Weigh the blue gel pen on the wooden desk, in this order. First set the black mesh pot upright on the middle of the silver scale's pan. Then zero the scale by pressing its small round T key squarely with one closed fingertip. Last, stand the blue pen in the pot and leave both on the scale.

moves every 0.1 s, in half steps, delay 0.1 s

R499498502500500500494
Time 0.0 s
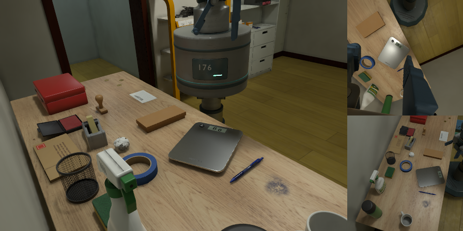C529 R536546444500600501599500483090e535417514

R484506488496504500500
R457518467488510500487
R432528450482516499500
R420534443479518499493
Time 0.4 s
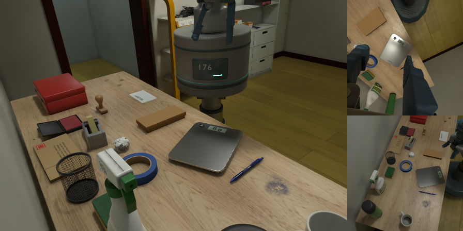C529 R528550437501600493597498477077e533419509

R416534438477516503500
R416534438476516505492
R414534437475514506500
R414536437475514506493
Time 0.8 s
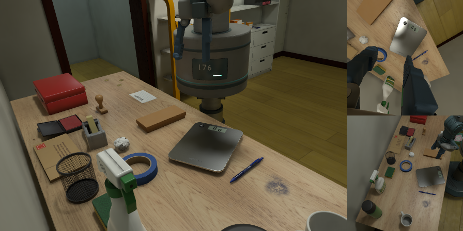C529 R510558424497597478594495466063e525424500

R414536437476512509500
R415534436476512509493
R417534437475512511500
R414534437474510513493
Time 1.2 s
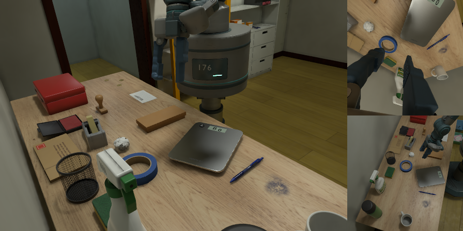C529 R492566410489592463591494459049e517431489

R414534437476508514500
R411532438476508514493
R410532440475508515500
R410532440475508515489
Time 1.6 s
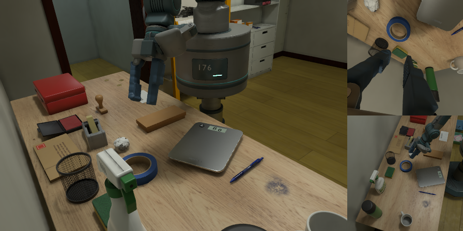C529 R474573396479583449589495454035e508442479

R413532439474508517500
R416532438474508517500
R416534438474508520500
R417534439474508520500
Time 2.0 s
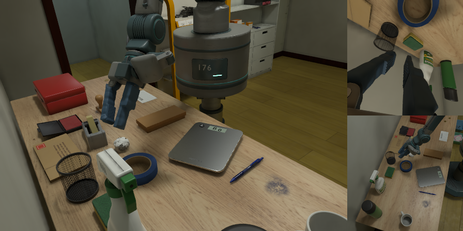C529 R457580384468572438587496451024e501452472

R428538448477506519500
R445540460482504515500
R466530475488504512500
R487512490494502506500
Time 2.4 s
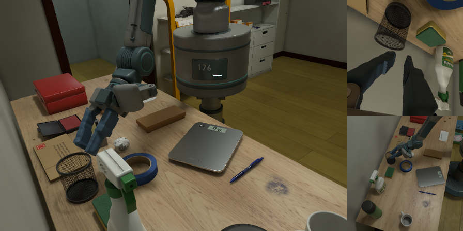C529 R442589374458559431585499447024e494469464

hold
hold
hold
hold
R503496502
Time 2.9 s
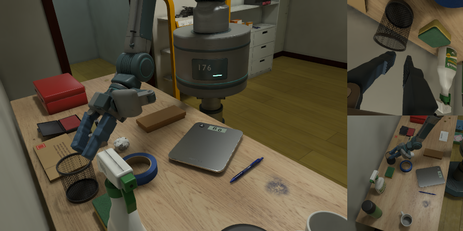C529 R441590373457557430585500447024e493472463

R503494502
R503494502
hold
hold
R502500501
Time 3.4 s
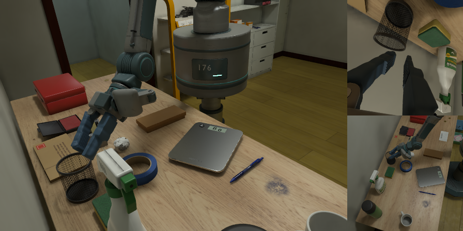C529 R442590373457557430585500447024e493472463

R497514494
R492528486
R490536485
R490532489
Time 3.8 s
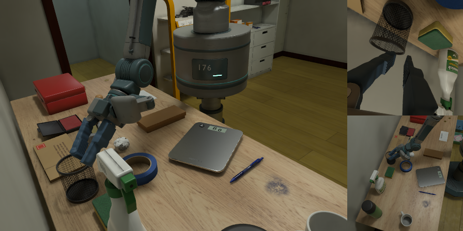C529 R440594371457557430585500447024e492476461

R491524495
R494516499
R497508501
hold
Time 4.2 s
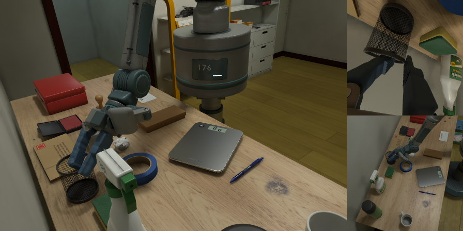C529 R438600369457557430585500447024e490483459

hold
R503494502500500500476
hold
R502496501
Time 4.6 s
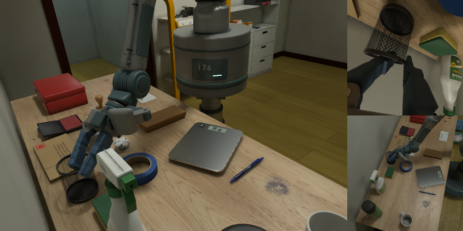C529 R438600369457557430585500447024e490483459

hold
hold
hold
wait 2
R517468507500498500500
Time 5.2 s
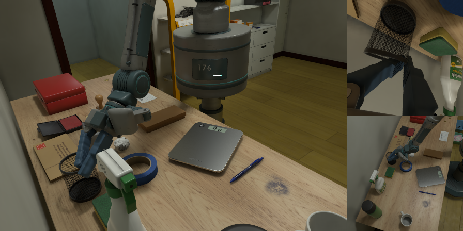C529 R438600369457557430585500447002e490483459

R533442515500496500500
R562444529499494502500
R585468541499492502500
R599486545500492500500
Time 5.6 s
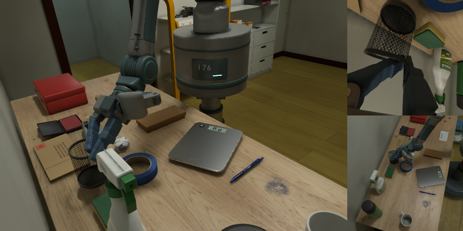C529 R447591374459557429587500450002e494473462

R602494544500490500500
R603498547500490500500
R601500548500490500500
R603498547500492500500
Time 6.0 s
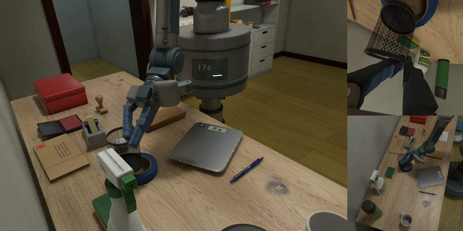C529 R469590383463557426590500456002e503465462

R603498547500492500500
R603498547500490500500
R601500548500490500500
R601500548500490500500
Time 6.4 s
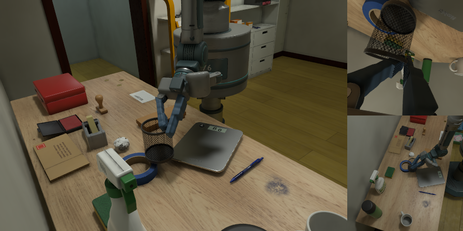C529 R493590394469557424593500462002e517461461

R601498546500490500500
R598498546500492500500
R596498545500492500500
R585498541500492500500
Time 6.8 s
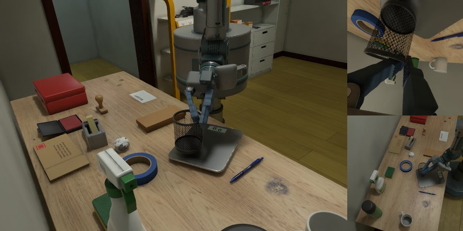C529 R511590403473557422595501467002e528459460

R567498533500492500500
R538498518
R512498507
hold
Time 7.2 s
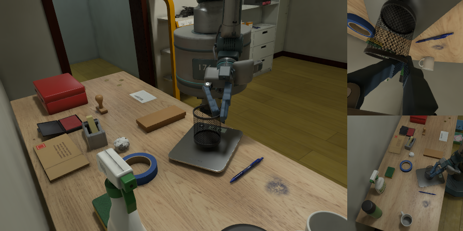C529 R523590408476557421596501471002e539459460

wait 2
R501498503
hold
R498498503
R498498503
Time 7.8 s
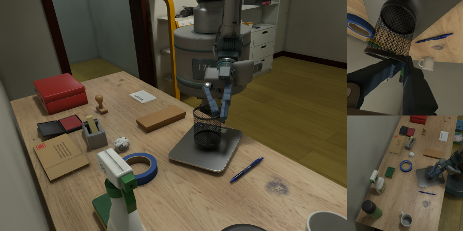C529 R523590408476557421596501472002e539459459

hold
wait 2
R492512498
R488524493
R490524494
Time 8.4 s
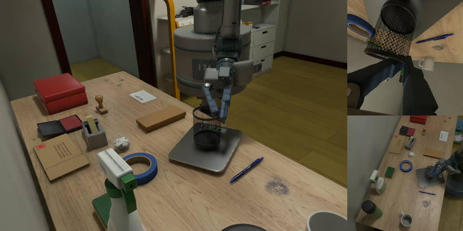C529 R523592408476557421596501471002e538460459

R496514500
R500504504
hold
R500502504501500498500
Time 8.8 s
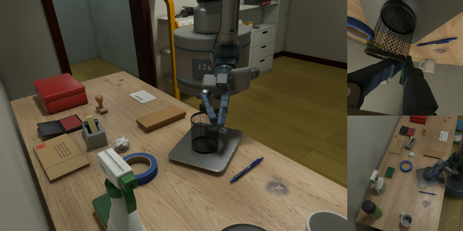C529 R521595407476556421596501472002e537464456

hold
hold
R501504503502500501514
hold
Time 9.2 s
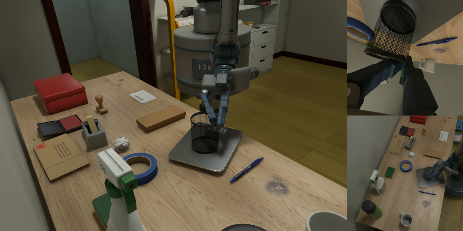C529 R521595407477556421596500472002e537464456

hold
hold
R500492504
R506472510
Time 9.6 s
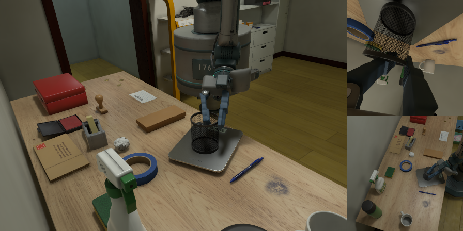C529 R521596407476557421596501472020e537464456

R511452516501500498500
R504448528513496498500
R494456538525492501500
R485472549532488500500
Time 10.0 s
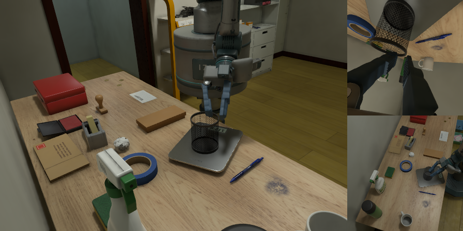C529 R523587411478562424596502473020e536451465

R482490554535488500500
R478500557538488499500
R480506558538486499491
R481508556538486499500
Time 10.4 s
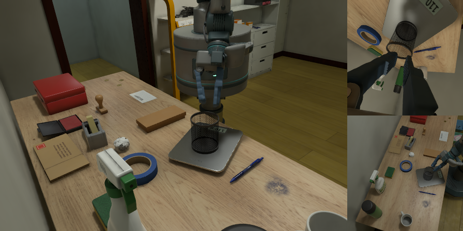C529 R519586421484577438598507482020e531442473

R482514554536486498500
R483520548536486498500
R483528544536484498496
R489534535536482498500
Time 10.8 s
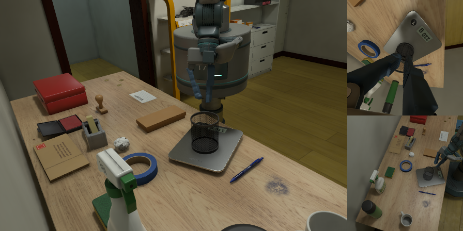C529 R515590433491592462600508497007e524438478

R492538530534482497500
R496540523533482496500
R497542517533480496495
R499544513530480497500
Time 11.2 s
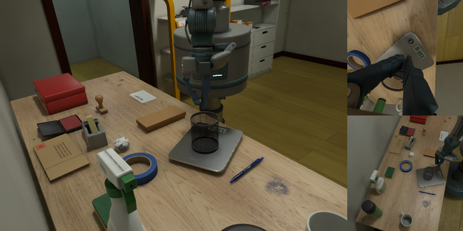C529 R514597438497598483599505510004e521442474

R499540509523482497500
R501524505513488498500
hold
hold
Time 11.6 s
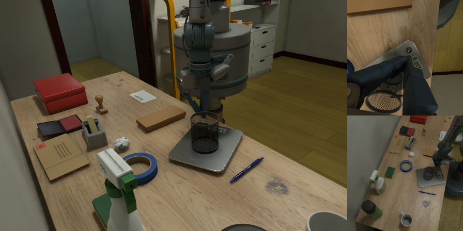C529 R514606440500600500597500523000e519450467

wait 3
R500498500
hold
R500498500
hold
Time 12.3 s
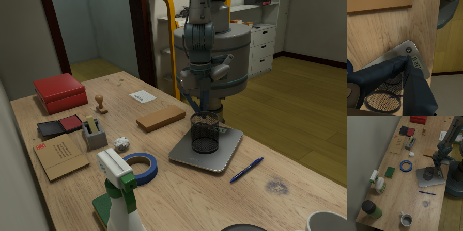C529 R514605440500600499597500523000e520450467

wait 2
R498518515
R498538527
R497546524
R498540515500500500500
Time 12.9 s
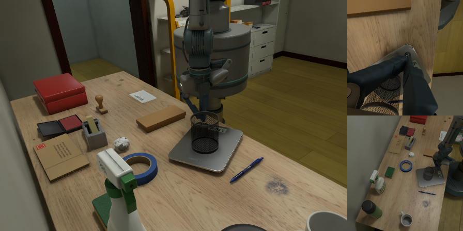C529 R514611443500600500597500523000e518453465

R499530509
R500522504
R501510503
hold
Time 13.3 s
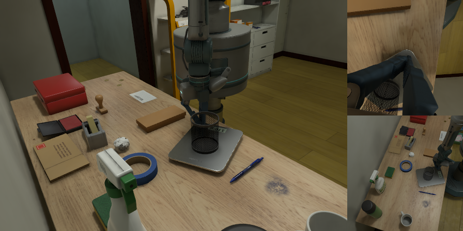C529 R513616444500600500597500523000e517459462

hold
R503482499503492502500
R507458500505482503500
R514450496507472504500
R520458493509466505500
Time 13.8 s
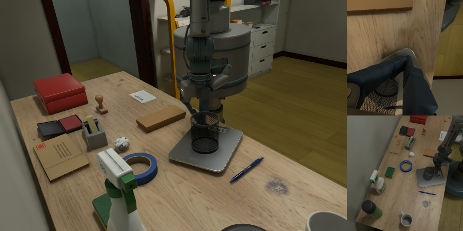C529 R514613444499600502596500529000e519456463

R523470488510462506500
R526478487509462508500
R529482487508464510500
R529486487510464511510
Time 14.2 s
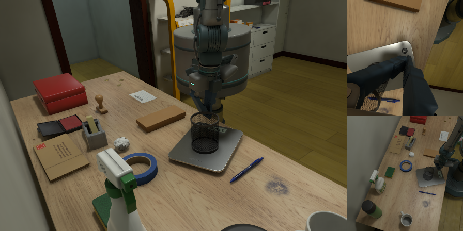C529 R519606441492599508582502557000e529451465

R529490487509464512508
R526494487509464512500
R526494487508466514500
R526494487510466515500
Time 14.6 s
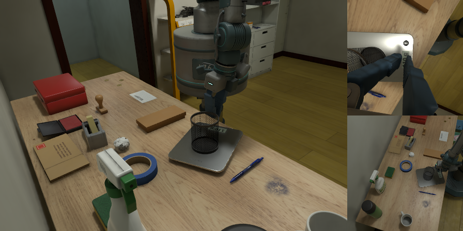C529 R525604438482598511566503575008e536452464

R525494485509466517500
R524496484507466516500
R523496481506466517500
R521496480505466519505
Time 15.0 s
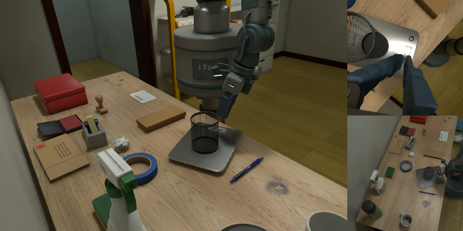C529 R531603434467594511542505591006e549456463

R522496478505466519500
R520496477505468519500
R520494474504468521500
R518496473503468523500
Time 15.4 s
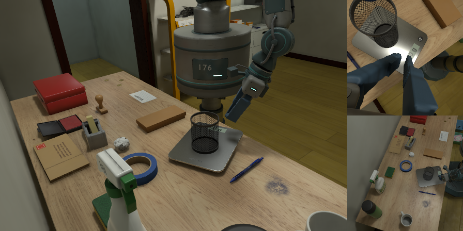C529 R535603430453588505520505598011e556459462

R517496471500468523500
R516496470500468523500
R515494467499470525500
R513496466499470525507
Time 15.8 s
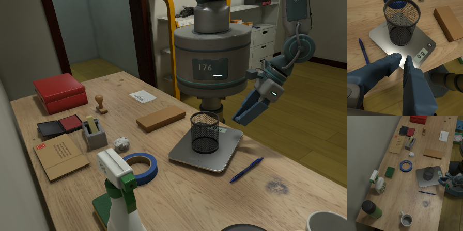C529 R539602423439579494496504600011e566464462

R512496463496470526500
R512496463496470526500
R512496460496472526500
R512498460495472527500
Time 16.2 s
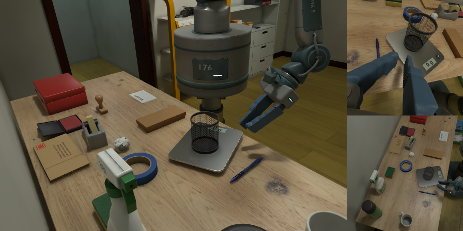C529 R542602414427565477471502596018e575473461

R512498460494472526500
R512500460494470526504
R512504460491470527500
R511510462491472527500
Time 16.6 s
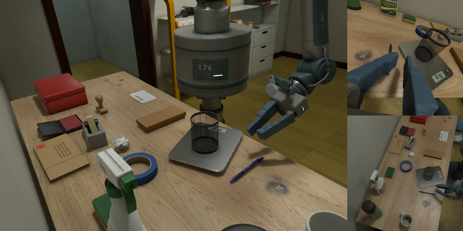C529 R544602406423551461454498589018e580481460

R511518469492474525500
R508526479494476522500
R503518490497484512500
R498506499498494503500
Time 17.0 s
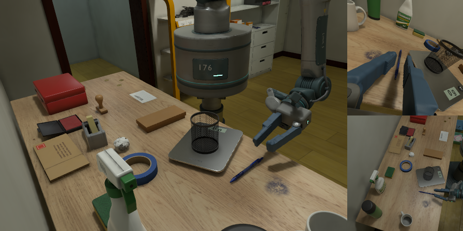C529 R547606398424534444439492579022e584494458

hold
hold
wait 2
R496496502
R495496504
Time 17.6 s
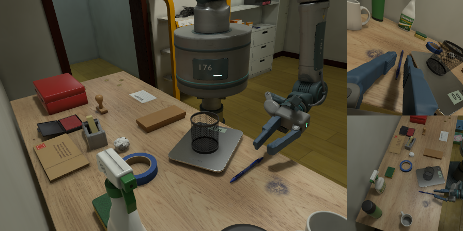C529 R547608398425532442437492577022e584495458

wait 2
R499496502
hold
R492506498
R478524490
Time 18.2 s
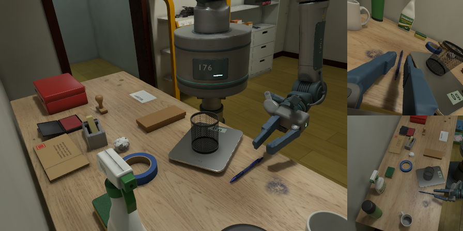C529 R546608398425532442437492577022e583496457

R475538487
R482540492
R490532497500500500500
R496520500
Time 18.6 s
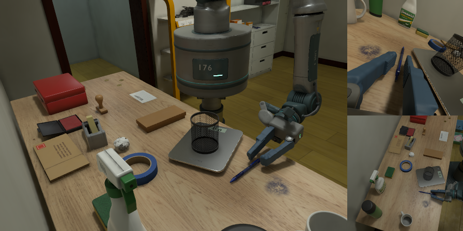C529 R542615396425532442437491577022e581502455

R499512502
hold
hold
R498502503502500501485
hold
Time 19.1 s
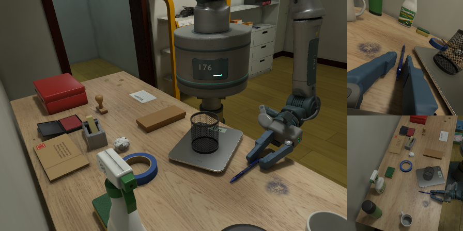C529 R542617395425532442437492577021e581505454

hold
R497502505
hold
hold
hold
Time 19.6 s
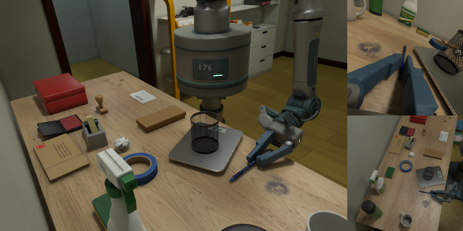C529 R542618395425532442437491577009e581506454

hold
R496474507503502495500
R493446508506502490500
R493428508509504480500
R491432511515508471500
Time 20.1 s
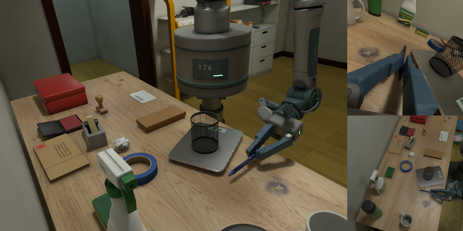C529 R542611396426537444437492578009e580498455

R489434510517510468500
R486434512518512466500
R486434515518512466500
R484434516518512466500
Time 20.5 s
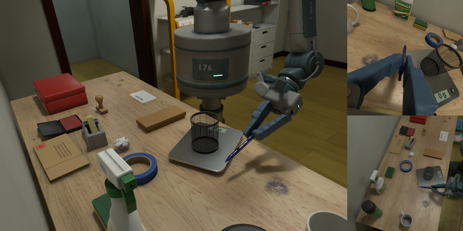C529 R539596399435563456443498582009e568468461

R480436518519510465500
R478436522519510465500
R477438523518512466500
R476440525518512466500
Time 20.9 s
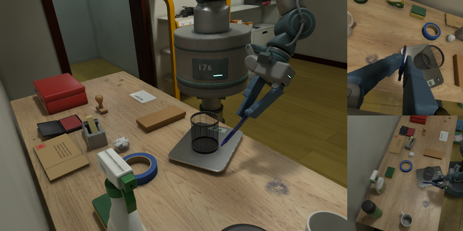C529 R535583403451582470449501586009e555449470

R473440526519510465500
R470440527519510465500
R467444529518510466500
R465448532518510466500
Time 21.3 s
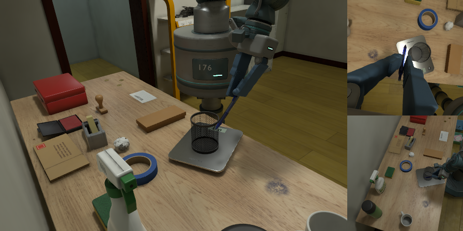C529 R529571408471594484455502590009e542437479

R461452535519510465500
R458458536519510465500
R455472541519510465500
R455486541517510468500
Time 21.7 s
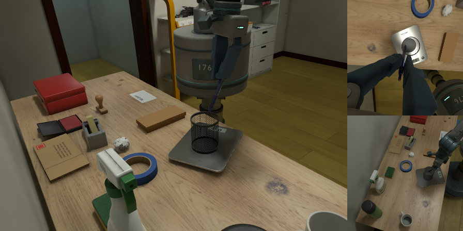C529 R522563415492600496462501592009e533432485

R470494527509506480500
R489496510504502493500
hold
hold
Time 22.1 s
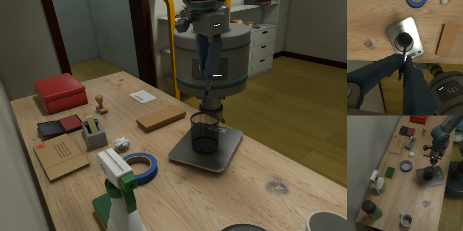C529 R517562419505600502465500594009e525432486

hold
R501498503
R502498504
hold
hold
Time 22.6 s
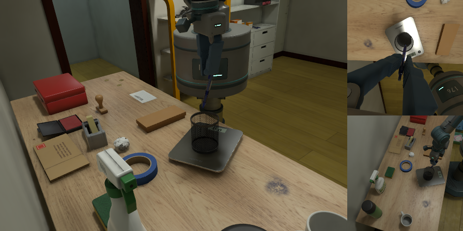C529 R517562419505600502465500594009e526432486

R502498501
hold
hold
R496526502
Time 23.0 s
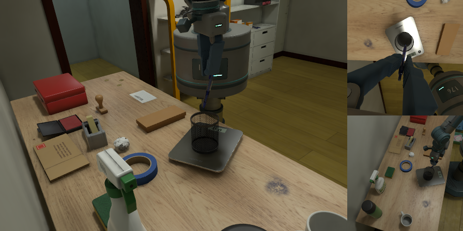C529 R518562419504600502465500594009e526432486

R493554500
R490574497
R490578497
R491578499
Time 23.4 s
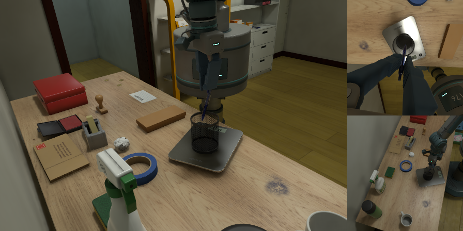C529 R516574418505600502465499594009e524437480

R491570499498500499500
R494558499
R494546499
R496530500
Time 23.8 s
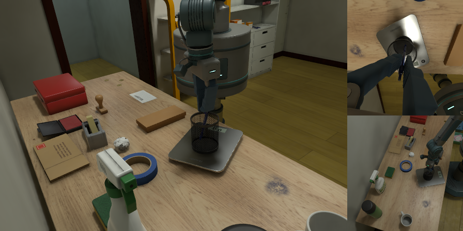C529 R514589418505600502465500594009e521446471

R497518501
hold
R499500502
hold
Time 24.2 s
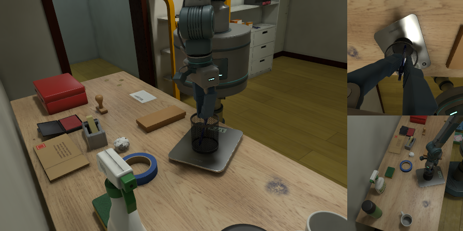C529 R514593417505600502465500594009e521449468

hold
R501498503500500500511
hold
hold
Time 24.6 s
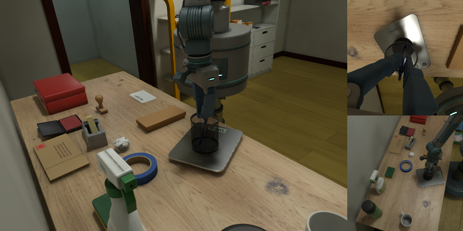C529 R514593418505600502465500594015e520449468

hold
R501480503
R501450503497500501500
R502422513490500501512
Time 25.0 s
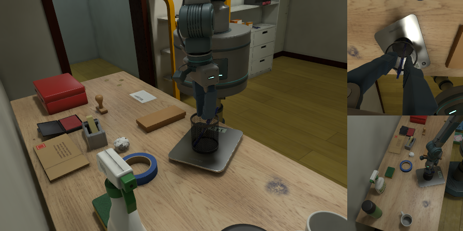C529 R514590418505600502465500594020e521448469

R504408525482500503500
R505406538476500505525
R509416547475500504500
R508442542482500503500
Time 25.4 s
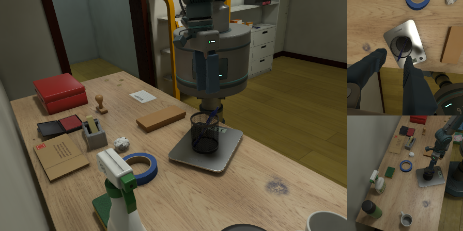C529 R515572423503599487465513593045e523433484

R503474523
R501494503500500500500
hold
R501498503
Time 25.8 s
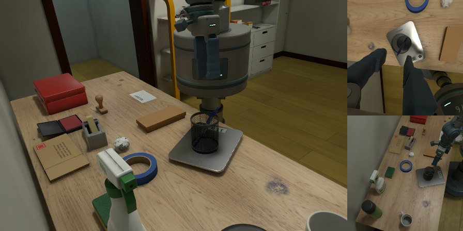C529 R515567427502598481465518592045e525427494

hold
hold
hold
hold
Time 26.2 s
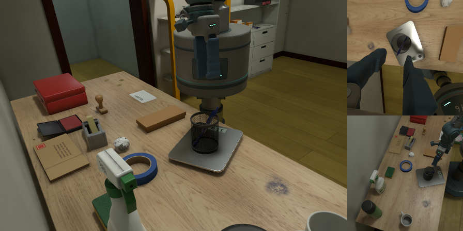C529 R515567427502598481465518592045e525427494

hold
hold
hold
hold
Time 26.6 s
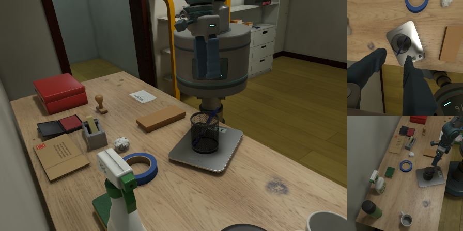C529 R515567427502598481465518592045e525427494

hold
hold
hold
hold
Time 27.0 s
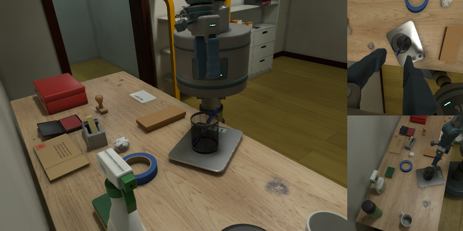C529 R515567427502598481465518592045e525427494

done
